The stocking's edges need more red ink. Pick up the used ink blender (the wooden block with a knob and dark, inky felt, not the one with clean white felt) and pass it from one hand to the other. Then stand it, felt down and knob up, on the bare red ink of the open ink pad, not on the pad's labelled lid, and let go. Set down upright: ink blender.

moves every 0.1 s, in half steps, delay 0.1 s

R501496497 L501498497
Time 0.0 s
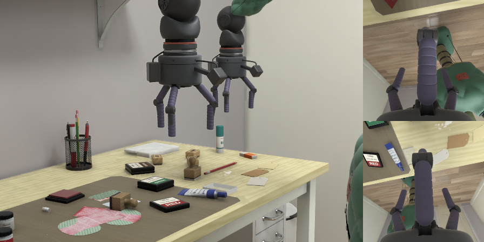C509 R534563662500600500528500596102e594452621 L501554534500600500528500596102e546440480

R501502497 L501502497
R501516497e496522501 L501516497e497522503
R501534497e494540502 L501536497e495538504
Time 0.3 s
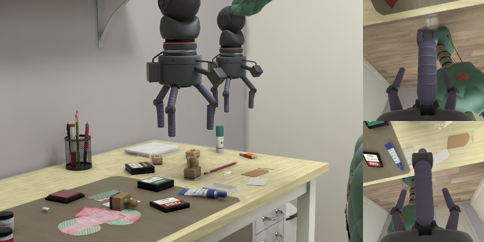C509 R534563662500600500528500596102e594452621 L501555534500600500528500596102e546440480

R501548497e495552504 L503550497e493550505
R501552497e495556504 L501554497e493554505
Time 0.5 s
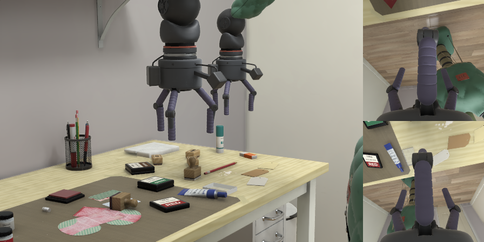C509 R534566662500600500528500596102e594455621 L501557534500600500528500596102e545443481

R501550497e497554503 L501550497e494554502
R501544497e498554501 L501544497e500554500
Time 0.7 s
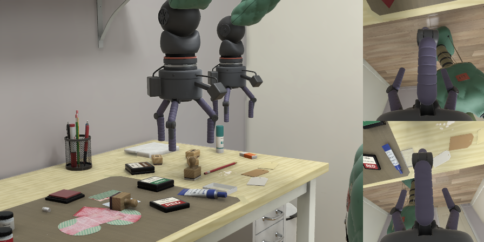C509 R534571662500600500528500596102e594460622 L501563534500600500528500596102e545447481

R501530497e501546497 L501532497e504548499
R501516497
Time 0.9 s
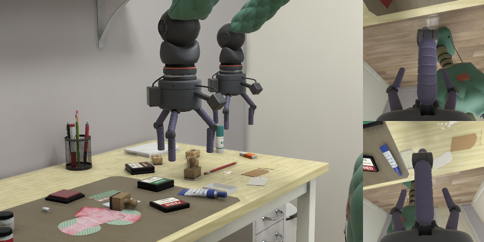C509 R534577662500600500528500596102e594466621 L501568534500600500528500596102e545454481

R501502497
hold
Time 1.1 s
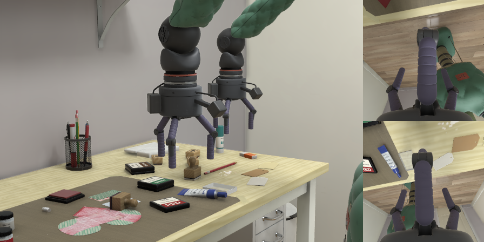C509 R534578662500600500528500596102e594467621 L501569534500600500528500596102e546455480

hold
hold
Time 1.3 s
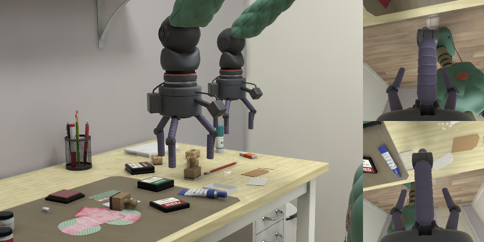C509 R534578662500600500528500596102e594467621 L501569534500600500528500596102e546455480

hold
L497504510503498501500
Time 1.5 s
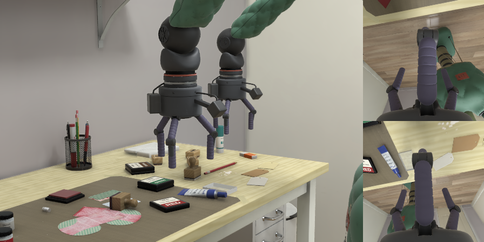C509 R534578662500600500528500596102e594467621 L501569534500600500528500596102e546455480

L491508522504496505500
L479518548505494509500
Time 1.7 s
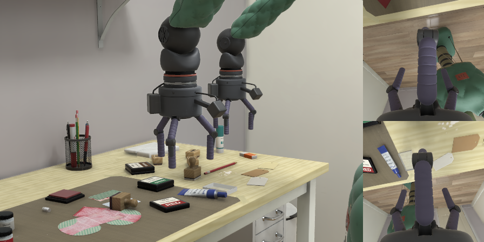C509 R534578662500600500528500596102e594467621 L500569534500600500528500596102e546455481

L468526569509490514500
L457536592513486517500
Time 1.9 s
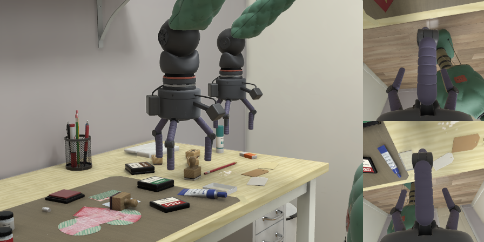C509 R534578662500600500528500596102e594467621 L499571538498600501526499597102e545456483

L447540607513484519500
L445544616514484520500
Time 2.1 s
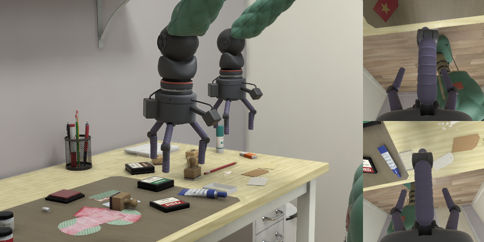C509 R534578662500600500528500596102e594467621 L495574545493600504523497597102e542459488

L443546619515484522500
L444546621516484522500
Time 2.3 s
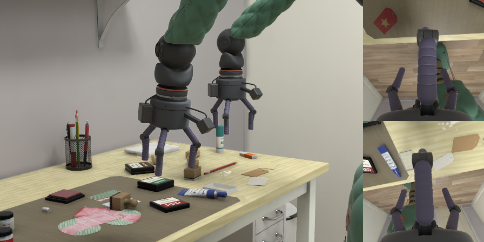C509 R534578662500600500528500596102e594467621 L490578555488599507518495598102e540464495

L444544621517482524500
L442544621517482524500
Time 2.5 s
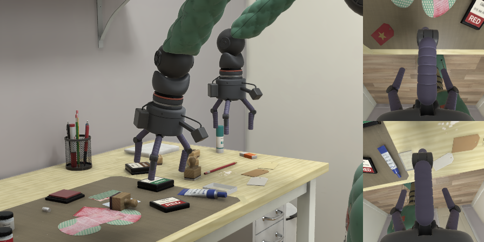C509 R534578662500600500528500596102e594467621 L486582566481598511514492599102e538470502

L444544621517482524500
L442544619516484522500
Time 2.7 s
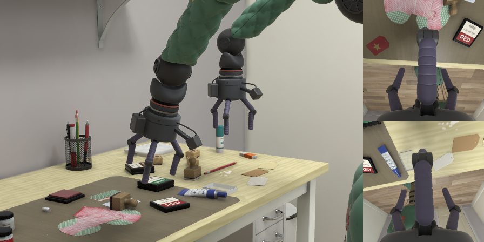C509 R534578662500600500528500596102e594467621 L481587576474596514509488599102e536476509

L443542619516484522500
L445540612515484522500
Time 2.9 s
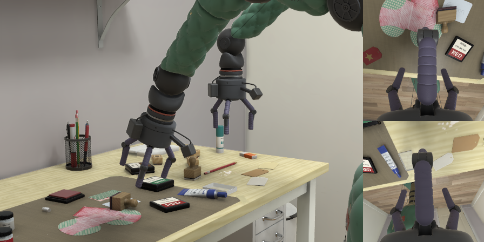C509 R534578662500600500528500596102e594467621 L476591587468593516505484599102e536484516

L452534601514486520500
L462526578513488517500
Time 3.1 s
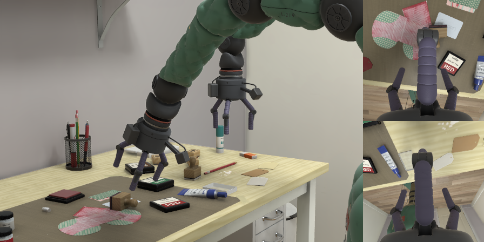C509 R534578662500600500528500596102e594467621 L471595597462591519501480598102e536493523

L472518557509492512500
L484508531507494508500
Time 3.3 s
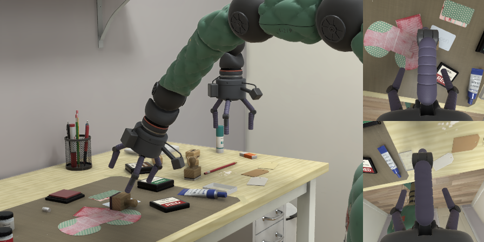C509 R534578662500600500528500596102e594467621 L467598605457588520498477597102e536501529

L492502514504498505500
L499498503
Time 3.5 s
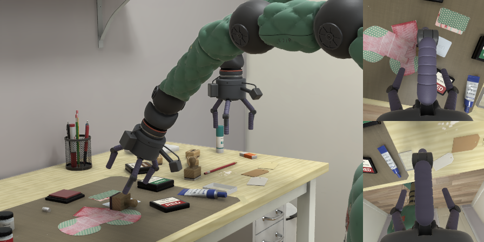C509 R534578662500600500528500596102e594467621 L465599609454586521497475597102e537506532

hold
hold
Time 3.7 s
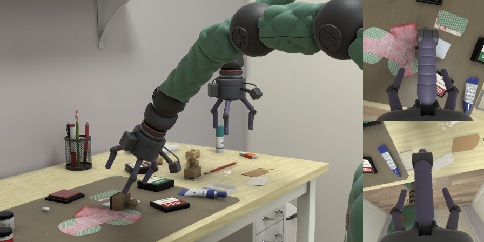C509 R534578662500600500528500596102e594467621 L465599610453586521497474597102e537506532

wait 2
L502494495
hold
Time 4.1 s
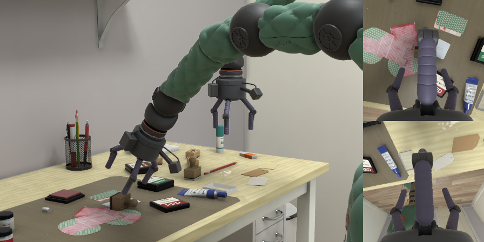C509 R534578662500600500528500596102e594467621 L465599610453586521497474597102e537506532

L502492495
L502494495
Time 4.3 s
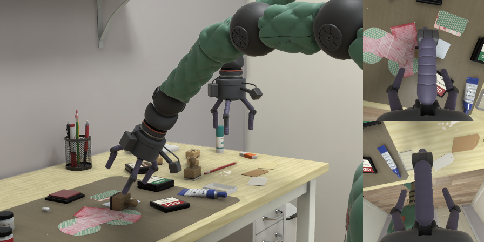C509 R534578662500600500528500596102e594467621 L465599610453586521497474597102e537506532

hold
hold
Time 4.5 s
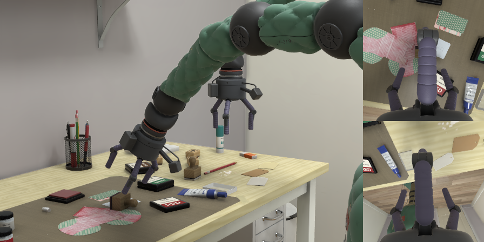C509 R534578662500600500528500596102e594467621 L465599609453586521497474597102e537506532

hold
L497502499
L492512503
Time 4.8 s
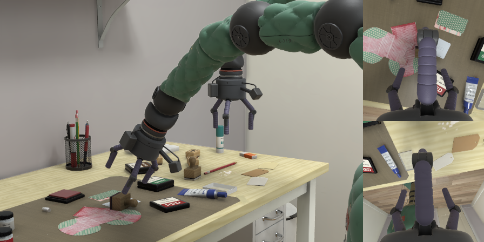C509 R534578662500600500528500596102e594467621 L465599609453586521497474597102e537506532

L485524506
L481534507
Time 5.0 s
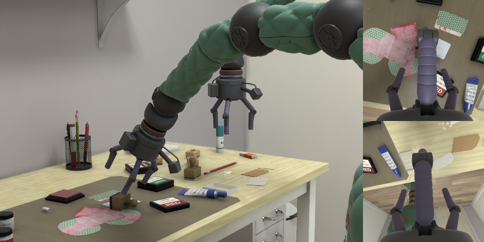C509 R534578662500600500528500596102e594467621 L464600610453586521497474597102e537507532

L477538508
L480538509500502500500
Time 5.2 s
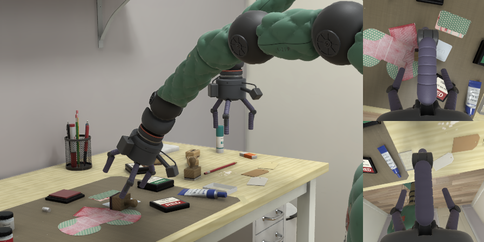C509 R534578662500600500528500596102e594467621 L463603611453586521497474597102e536511533

L484528508
L491518503
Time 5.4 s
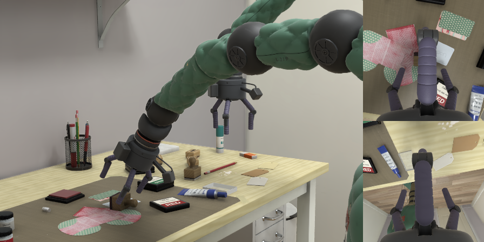C509 R534578662500600500528500596102e594467621 L461607612454586521497474597102e536516534

L496506499501500502500
hold
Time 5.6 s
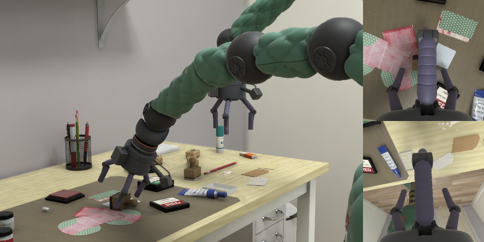C509 R534578662500600500528500596102e594467621 L459609612454586521497475597102e536520535

hold
L501496497500500500460
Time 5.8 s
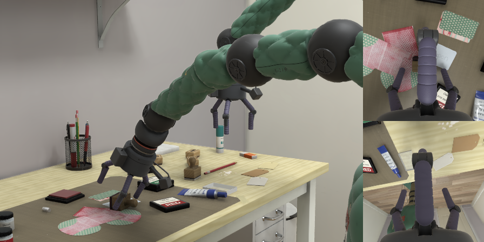C509 R534578662500600500528500596102e594467621 L459610612453586521497474597102e536521535

L501496497500500500460
L503496497500500500460
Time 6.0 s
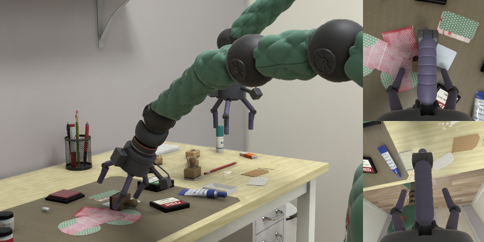C509 R534578662500600500528500596102e594467621 L459610612453586521497474597102e536521535

hold
L503496497500500500460
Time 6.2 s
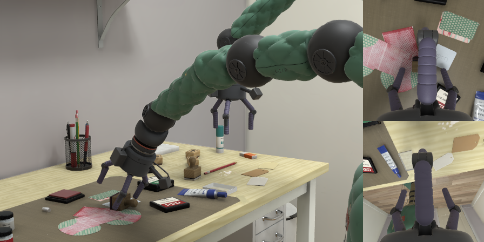C509 R534578662500600500528500596102e594467621 L459610613453586521497475597097e536521535

L501496497500500500460
L501496497500500500460
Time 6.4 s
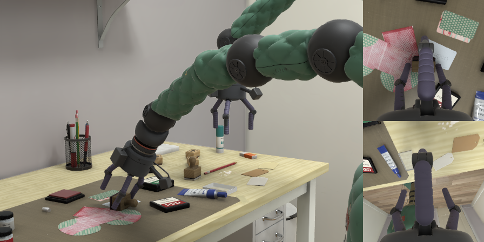C509 R534578662500600500528500596102e594467621 L459610612453586521497475597064e536521535

L502496495500500500460
L502496495500500500490
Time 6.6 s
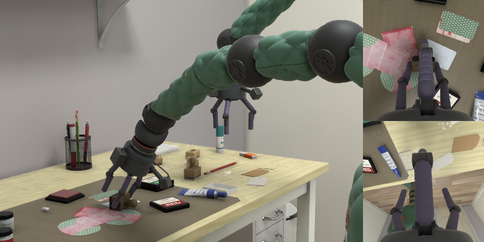C509 R534578662500600500528500596102e594467621 L459610613453586521497475597059e536521535

L503496497500500500490
L503496497501500502490
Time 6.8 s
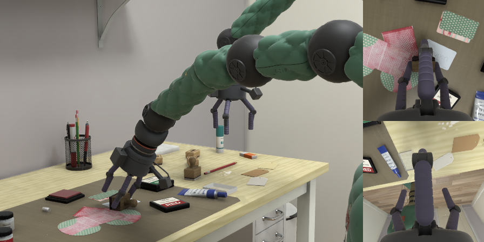C509 R534578662500600500528500596102e594467621 L459610612453586521497475597058e536521535

hold
hold
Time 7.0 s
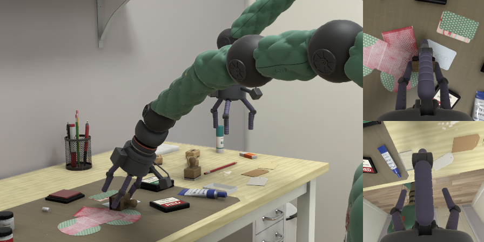C509 R534578662500600500528500596102e594467621 L459610612453586521497475597058e536521535

hold
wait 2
R498494494497500503460 L501488497
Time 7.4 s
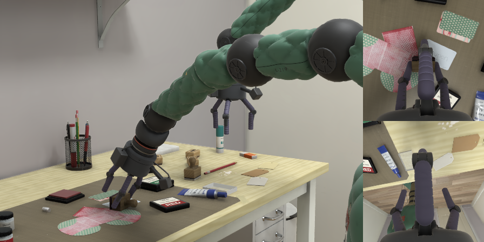C509 R534578662500600500528500596102e594467621 L459610612453586521498475597058e536520535

R490494489494500507460 L501476497501498497500
R480492482488502515460 L503462497502496495500
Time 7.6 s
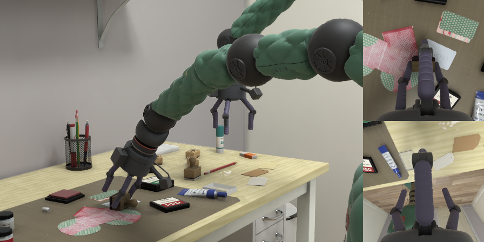C509 R534578662499600499528501596102e594467621 L459609612453586521498475597058e536520535

R471490472482502521500 L505452496505492492500
R460486466476504528500 L508450497510486486500
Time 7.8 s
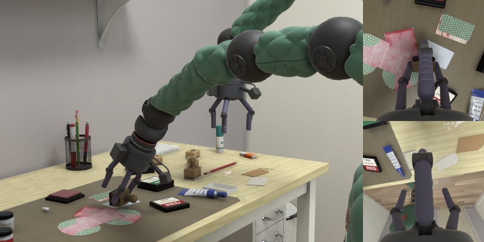C509 R532578660495600495528506596100e594467621 L459606612454586521496474596058e536519535

R453484460471504532460 L508448499516480479500
R448484457467504533467 L510452498518476474500
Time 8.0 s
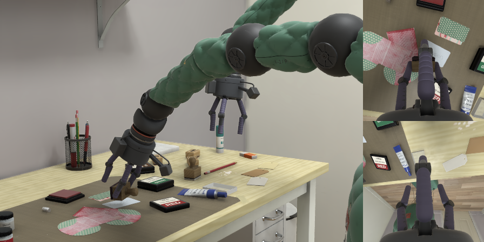C509 R528577657487598488528515595068e595467621 L459602613457587522490471595058e535515534

R448484457467504533500 L512458498521472471500
R446482458468504535500 L513460500522470468500
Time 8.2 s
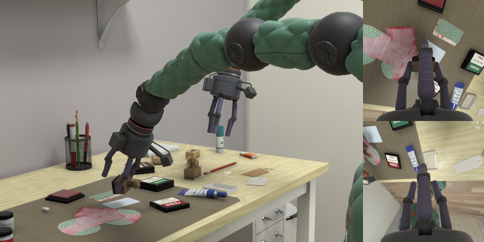C509 R523576654477595479527527592045e596467622 L460598613462589524481467592058e535513533

R448482457468504535500 L515464499522470468500
R448482457466504536500 L513462500522470468500
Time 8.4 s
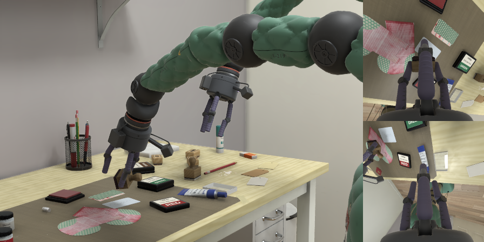C509 R518575650467590471525538589045e596469623 L461595613468591527469463588058e534511532

R448482457466504536500 L513462500522470468500
R448482457466504536500 L513462500522470468500
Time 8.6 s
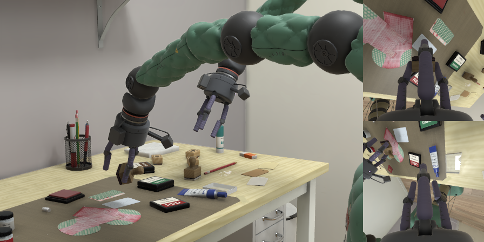C509 R514573647458583462522549584045e595470625 L462592613474592530458461582058e533510531

R448480457468504535500 L513462500522470468500
R449480459468504535500 L512460498522470468500
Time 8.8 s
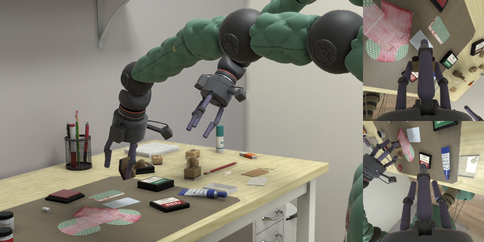C509 R509572643450574455517559579045e595473626 L463589613480592534447461575058e532509530

R450480457468504535500 L512462498522470468500
R450482457466504536500 L513462500522470468500
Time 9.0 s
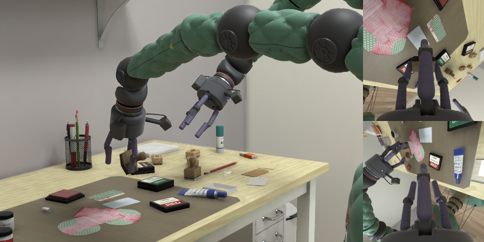C509 R504571640442564449511568572045e594475627 L464586613485591539436462567058e531507528

R451480458466504536500 L513462500522470468500
R451480460468504535500 L513462500522470468500
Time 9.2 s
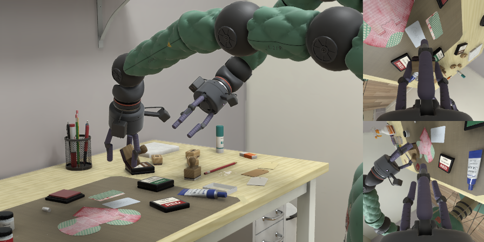C509 R500569636435552444505576565045e592479628 L465583614490590543427464558058e530506526

R451480460468504535500 L513462500522472468500
R453480460470504534500 L511462500521472471500
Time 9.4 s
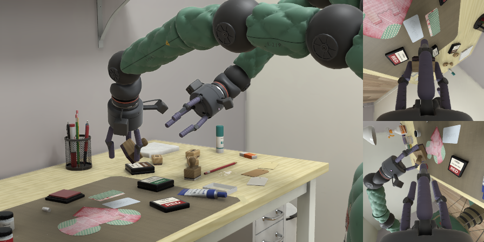C509 R496568633430539440497582558045e590482630 L466580614495587549419468548058e529504524

R456482463471504532500 L510464498520474473500
R466484470477504525500 L508470499515478477500
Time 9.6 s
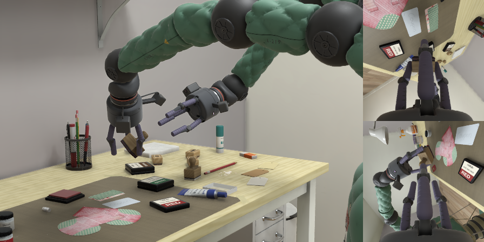C509 R490566629425524438487587548045e586489631 L467576614498584555411474537058e528501521

R475486477482504520500 L508478497513484483500
R486490486490502512500 L506484498
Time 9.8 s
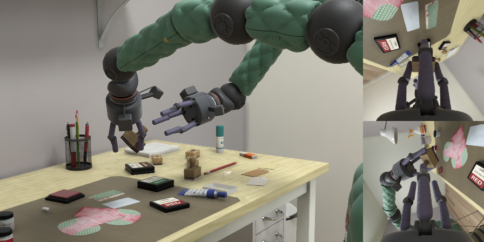C509 R488565627423515438482588543045e585492631 L467575614500581558408478531058e528500520

R494494489 L504490499505496496500
R498496494499500503500 L504494499
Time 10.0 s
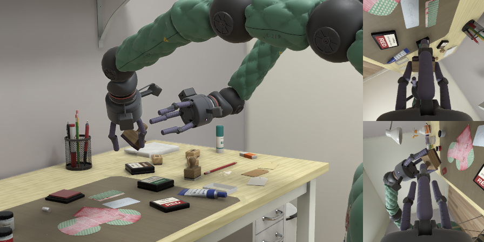C509 R487565626423512438480589541045e584493631 L467574614501581559407479530058e527499519

hold
R501496497 L503496497500500500500
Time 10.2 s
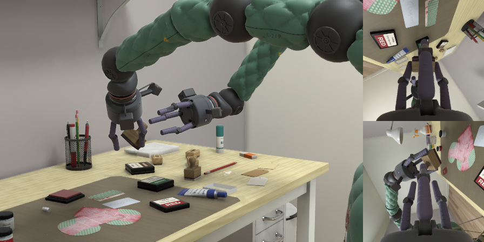C509 R486565626423511438480589541045e584493631 L467574615501580560407479529058e527499519

hold
hold
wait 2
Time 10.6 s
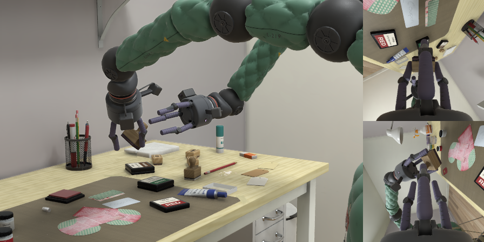C509 R486565626423511438480589541045e584493631 L467574615501580560407479529058e527499519

R503494497
R502492495
hold
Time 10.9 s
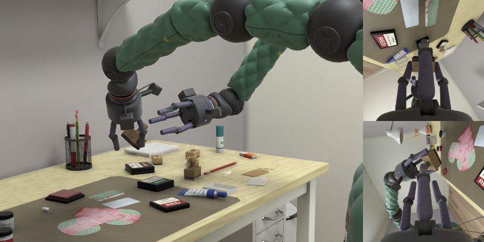C509 R487565626423511438480589541045e584493631 L467574615501580560407479529058e527499519

hold
R503496497
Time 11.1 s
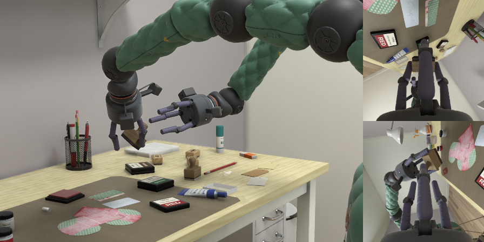C509 R487564626423511438480589541045e584493631 L467574615501580560407479529058e527499519

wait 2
R495498493
R488500490
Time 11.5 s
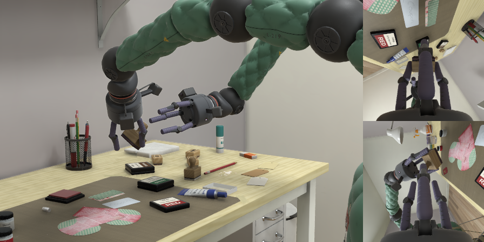C509 R487564626423511438480589541045e584493631 L467574615501580559407479529058e527499519

R476502481500498500500
R470504475499498498500 L501496496
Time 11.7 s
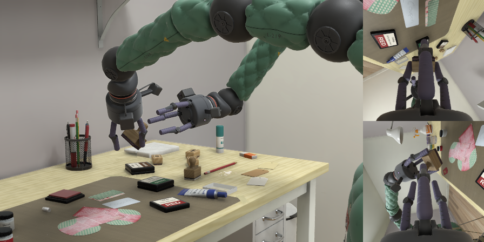C509 R485565625423511437480589541045e583493630 L467574615501580559407479529058e527499519

R466504472
R466504470
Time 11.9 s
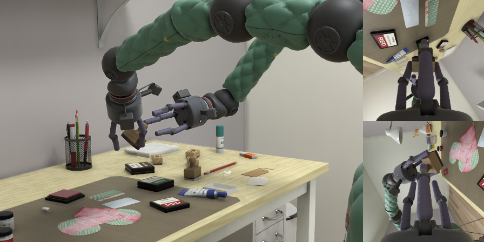C509 R482566623423512437480589541045e581494630 L467574615501580559407479529058e527499519

R474502475
R483498483500500500500
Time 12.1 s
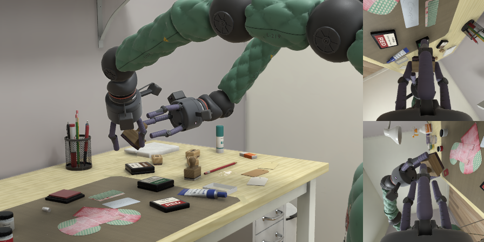C509 R479566621424512437480589540045e579495629 L467574614501580560407479529058e527499519

R492498490
hold
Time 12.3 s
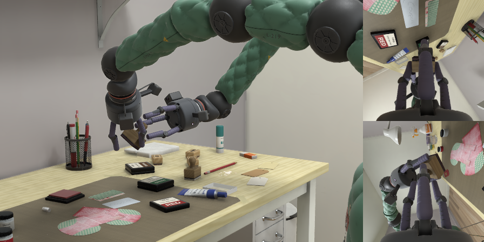C509 R478566619424512437480589540045e578495628 L467574614501580560407479529058e527499519

hold
R501496497
R501496497500500500460
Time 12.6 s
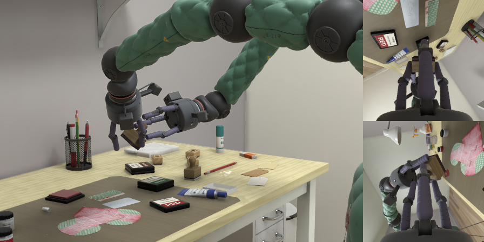C509 R477567619424512437480589540045e578496628 L467574614501580559407479529058e527499519

R501496497500500500460
R501496497500500500460
hold
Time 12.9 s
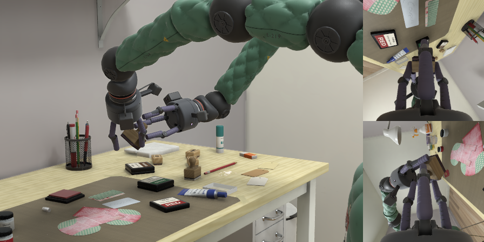C509 R477567619424512437480589540045e578496628 L467574614501580560407479529058e527499519

R503496497500500500465
hold
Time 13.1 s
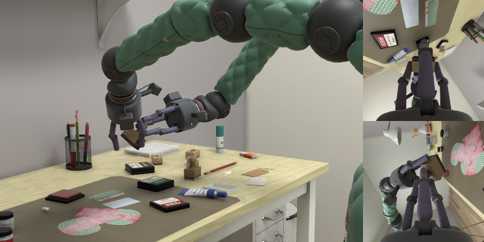C509 R477567619424512437480589540021e578496628 L467574614501580560407479529058e527499519

hold
hold
R501496497
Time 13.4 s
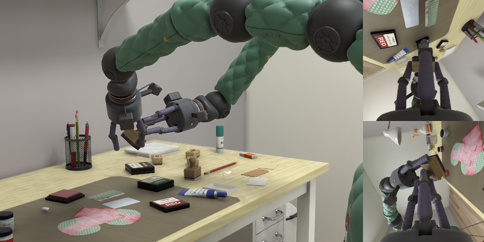C509 R477567619424512437480590540021e578496628 L467574614501580560407479529058e527499519

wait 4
L503496497500500500529
hold
hold
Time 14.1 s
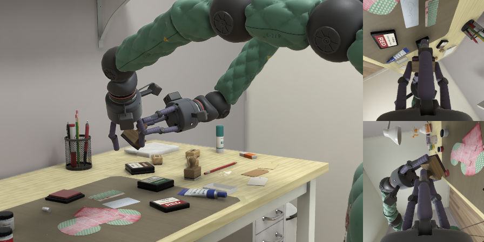C509 R477567619424512437480590540021e578496628 L467574614501580560407479529058e527499519

hold
hold
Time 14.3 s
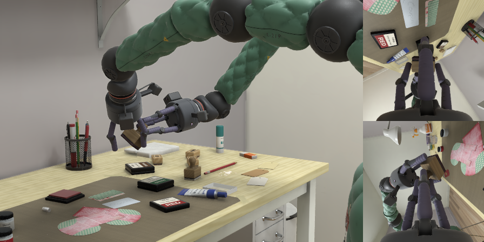C509 R477567619424512436480589540021e578496628 L467574614501580559407479529076e527499519

hold
R497498499500502500500 L502492495
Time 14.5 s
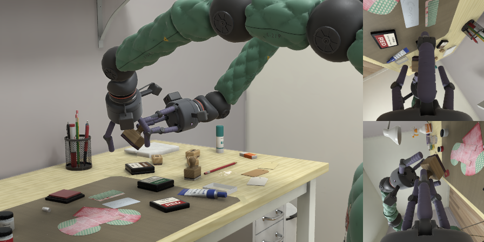C509 R477567619424512436480589540021e578496628 L467574614501580559407479529087e527499519

R492500501499504496500 L502482487
R480506503499510492500 L501466474
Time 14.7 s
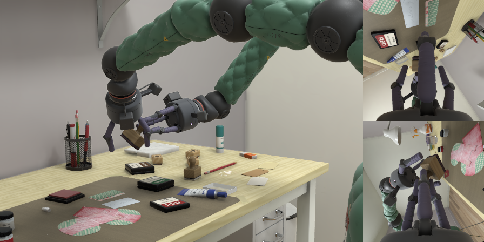C509 R477567619423512437481590540021e578496628 L467574614501580559407479529087e527499519

R465512504497518486500 L499448458
R450518508495526481500 L495440440
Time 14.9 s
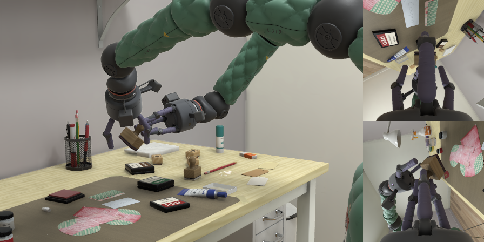C509 R475568620422514439484590540021e577496628 L467571612501580559407479529087e527497518

R438524510493534475500 L487436424
R431526515492538473500 L477448408
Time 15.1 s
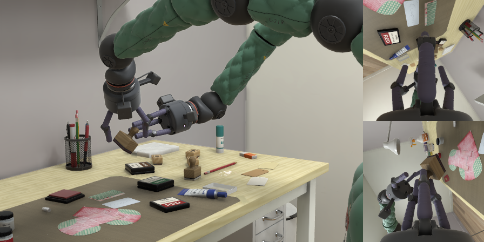C509 R470570621418517445493592539021e576496627 L467565607500580560407479529087e528491514

R429528515492540471500 L465464398
R429528515492540471500 L457480394
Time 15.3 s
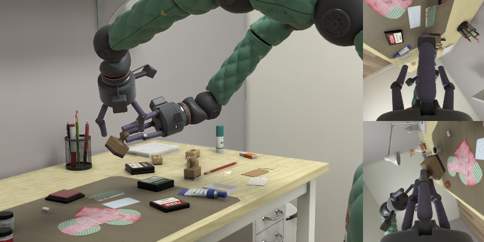C509 R464572622414523454505593537021e574496625 L464561599500580560407479529087e527486509

R429530515492540471500 L453490396
R429530515492540471500 L459496406
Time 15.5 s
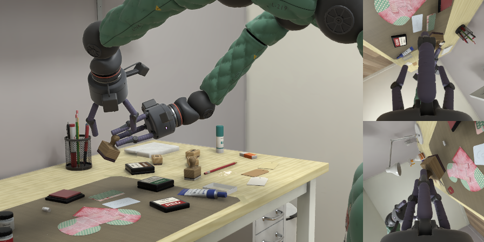C509 R458575624412529463517593533021e571496623 L460560590500580560407479529087e526484503

R429530515492540471500 L466496425
R430528517493540470500 L479498448
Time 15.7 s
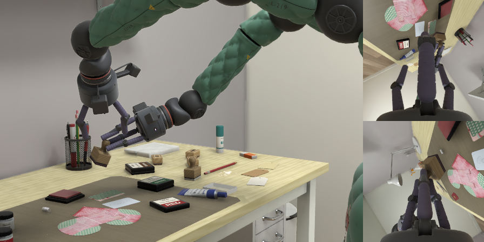C509 R452579625411536472529592528021e568496620 L456560582501580560407479529087e525483498

R430528517493540470500 L487496471
R433526516493538470500
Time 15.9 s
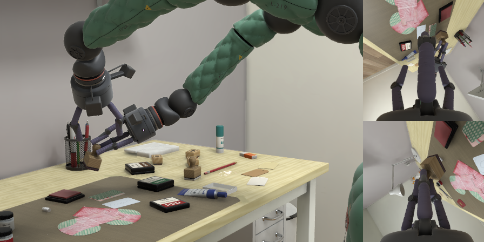C509 R445582627412544482540589522021e564498617 L454560578501580560407479529087e524483495

R438524512492534473500
R445522512494532477500 L503496497
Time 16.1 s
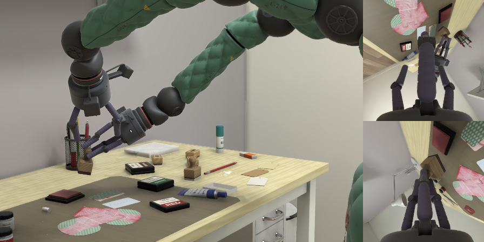C509 R439584628415551490550586515021e560499614 L454560577501580560407479529087e523484495

R457516510496526482500
R469510507498520488500
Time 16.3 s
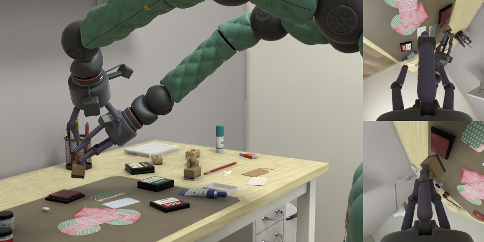C509 R434587629418557496557582508021e555501612 L454560577501580559407479529087e523484495

R476506505498516490500
R482506502497514492500
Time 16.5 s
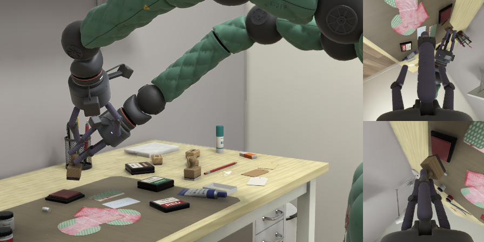C509 R431588630420560500560580504021e552503610 L454560577501580559407479529087e523483494

R482506502497512492500
R482504502497512492500
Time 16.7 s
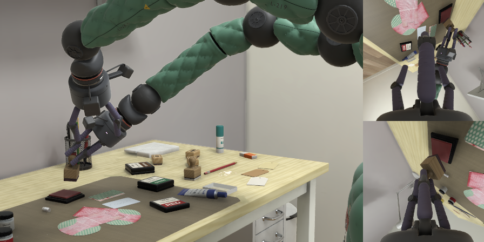C509 R429589631422562503562578501021e551505608 L454560577501580559407479529087e523483494

R480506503497512491500
R478508504498514488500
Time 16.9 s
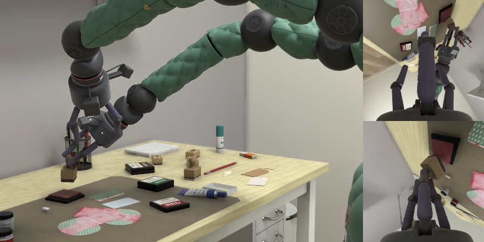C509 R427590631423564505564577498021e549507607 L454560577501580559407479529087e523483494

R481508507498514490500
R489504504500512494500
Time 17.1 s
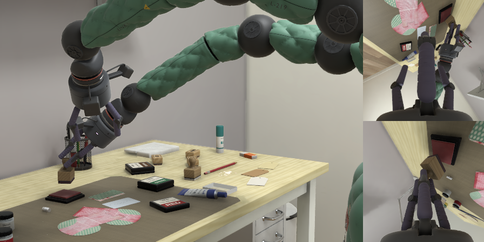C509 R425591631426567507567574495021e547511605 L454560577501580559407479529087e523483494

R496500501
R500496500
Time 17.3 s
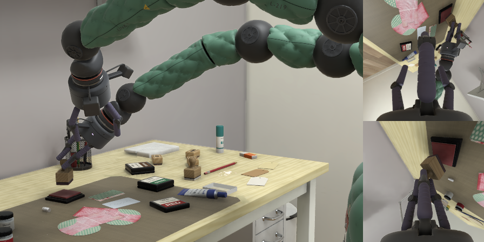C509 R424592632428568509568573493021e546514603 L454560577501580559407479529087e523483495

R502496499
hold
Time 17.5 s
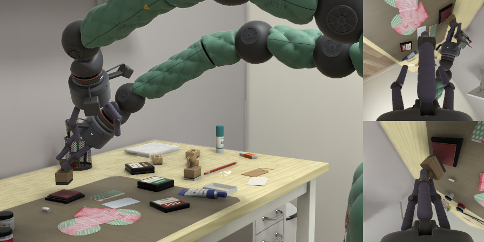C509 R424591632428568510568573492021e545514603 L454560577501580559407479529087e523483495

hold
hold
R504502499
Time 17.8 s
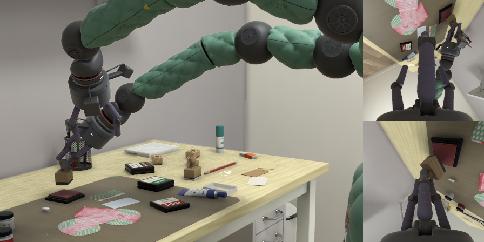C509 R424592632428568510568573492021e545514603 L454560577501580559407479529087e523483494

R504508499
R502518499497500499500
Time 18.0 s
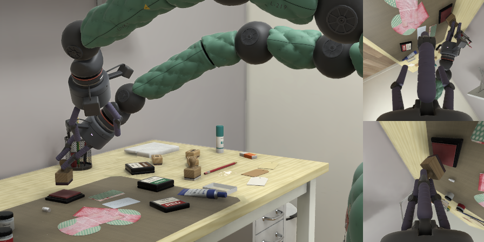C509 R424592632428568510568573492021e545515603 L454560577501580559407479529087e523483494

R503524501
R501528502
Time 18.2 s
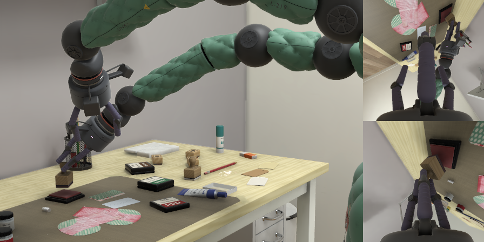C509 R424594632428569509568573492021e545516603 L454560577501580559407479529087e523483494

R503526501
R504518499
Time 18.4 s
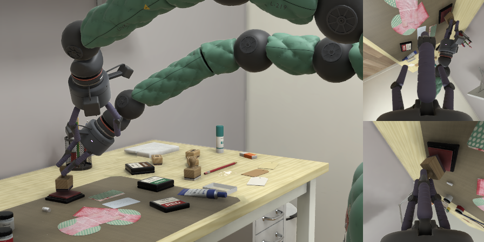C509 R423597633428569509568573491021e545519602 L454560577501580559407479529087e523483494

R504508499
R504502499
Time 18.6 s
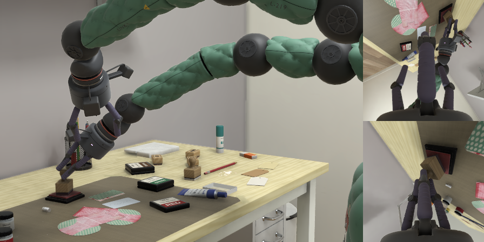C509 R423599633428569509568573492021e544521602 L454560577501580559407479529087e523483494

hold
hold
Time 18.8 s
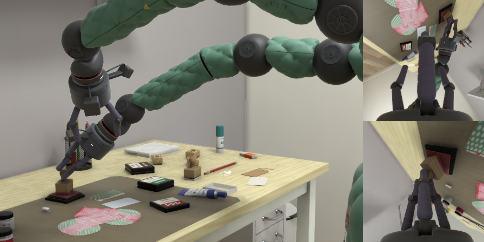C509 R423599633428568509568573492021e544522602 L454560577501580559407479529087e523483494

hold
R503500497500500500516
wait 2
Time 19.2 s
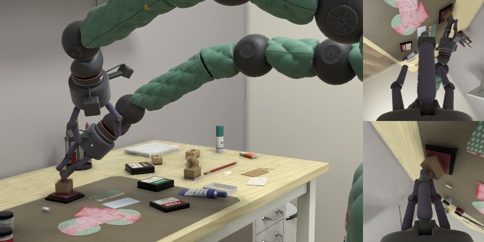C509 R423599633428568509568573492021e544522602 L454560577501580559407479529087e523483495

hold
hold
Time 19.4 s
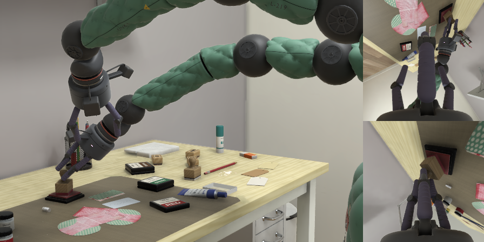C509 R423599633428568509568573492031e544522602 L454560577501580559407479529087e523483495

R504494499
R508490497
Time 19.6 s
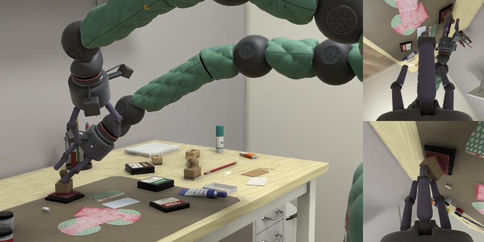C509 R423600633428568509568573492037e544522602 L454560577501580559407479529087e523483495

R514484497
R526470497
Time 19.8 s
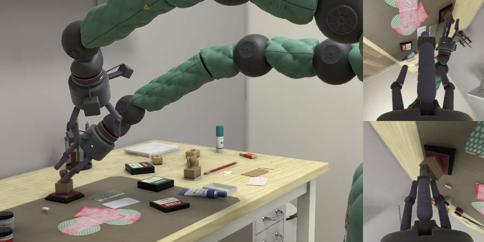C509 R424599633428569509568573492037e544522602 L454560577501580559407479529087e523483494

R540454494
R552438491
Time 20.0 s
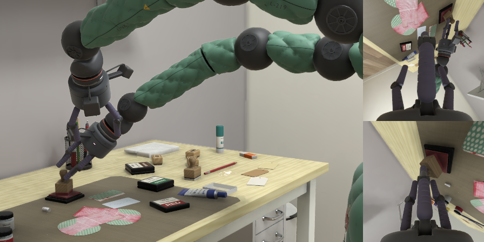C509 R426597633428568509568573492037e545518603 L454560577501580559407479529087e523483494

R556428490
R552432491499500498540
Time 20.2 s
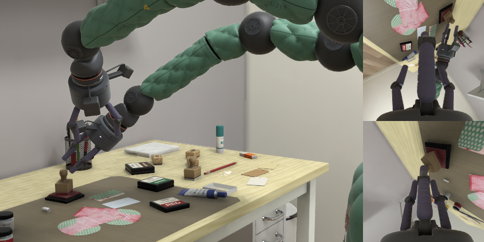C509 R430592632427568509568573492037e548509606 L454560577501580559407479529087e523483494

R542444493499500498540
R528462494499500498540
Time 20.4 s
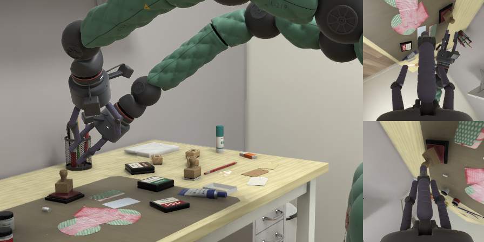C509 R435586632428568509568573491037e551500607 L454560577501580559407479529087e523483495

R516480496500500500540
R506490498500500500540
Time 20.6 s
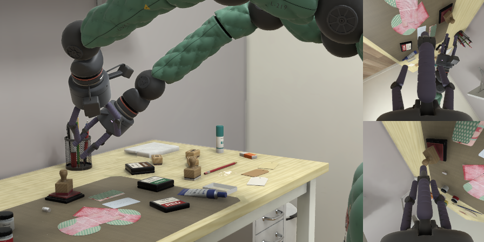C509 R437583631428569509568573491038e554495608 L454560577501580559407479529087e523483495

R503494497500500500540
R501496497500500500540
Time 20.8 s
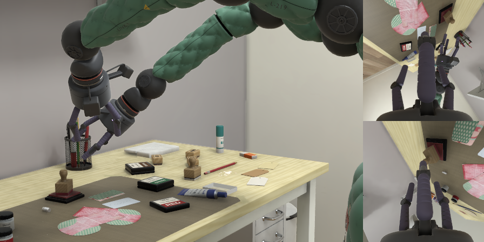C509 R437583631428569509568573491076e554494608 L454560577501580559407479529087e523483495

R501496497500500500527
hold
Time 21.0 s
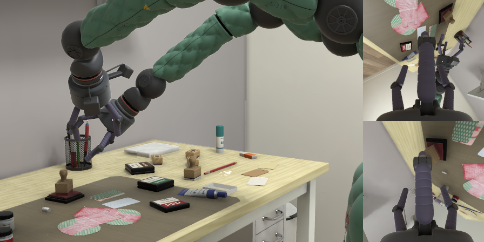C509 R437583631428569509568573491099e554494608 L454560577501580559407479529087e523483495

hold
hold
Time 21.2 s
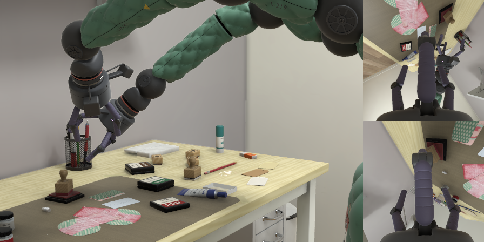C509 R437583631428569509568573491102e554494608 L454560577501580559407479529087e523483495

hold
hold
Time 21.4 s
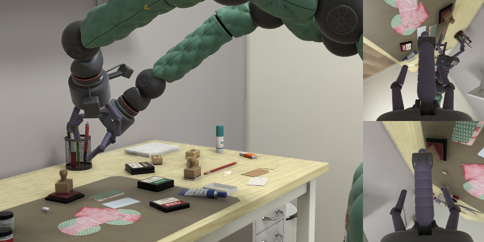C509 R437583631428569509568573491102e554494608 L454560577501580559407479529087e523483495

hold
hold
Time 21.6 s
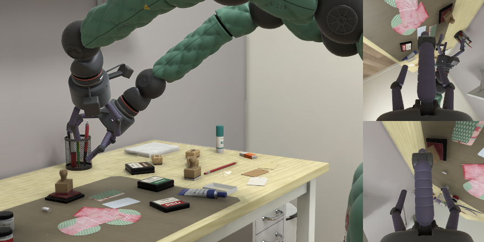C509 R437583631428569509568573491102e554494608 L454560577501580559407479529087e523483495

hold
hold
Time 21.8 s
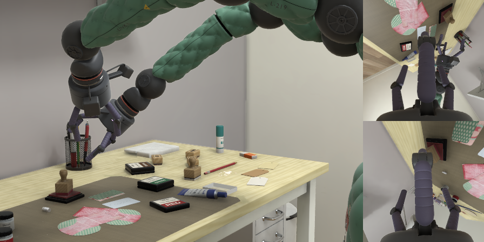C509 R437583631428569509568573491102e554494608 L454560577501580559407479529087e523483495

done
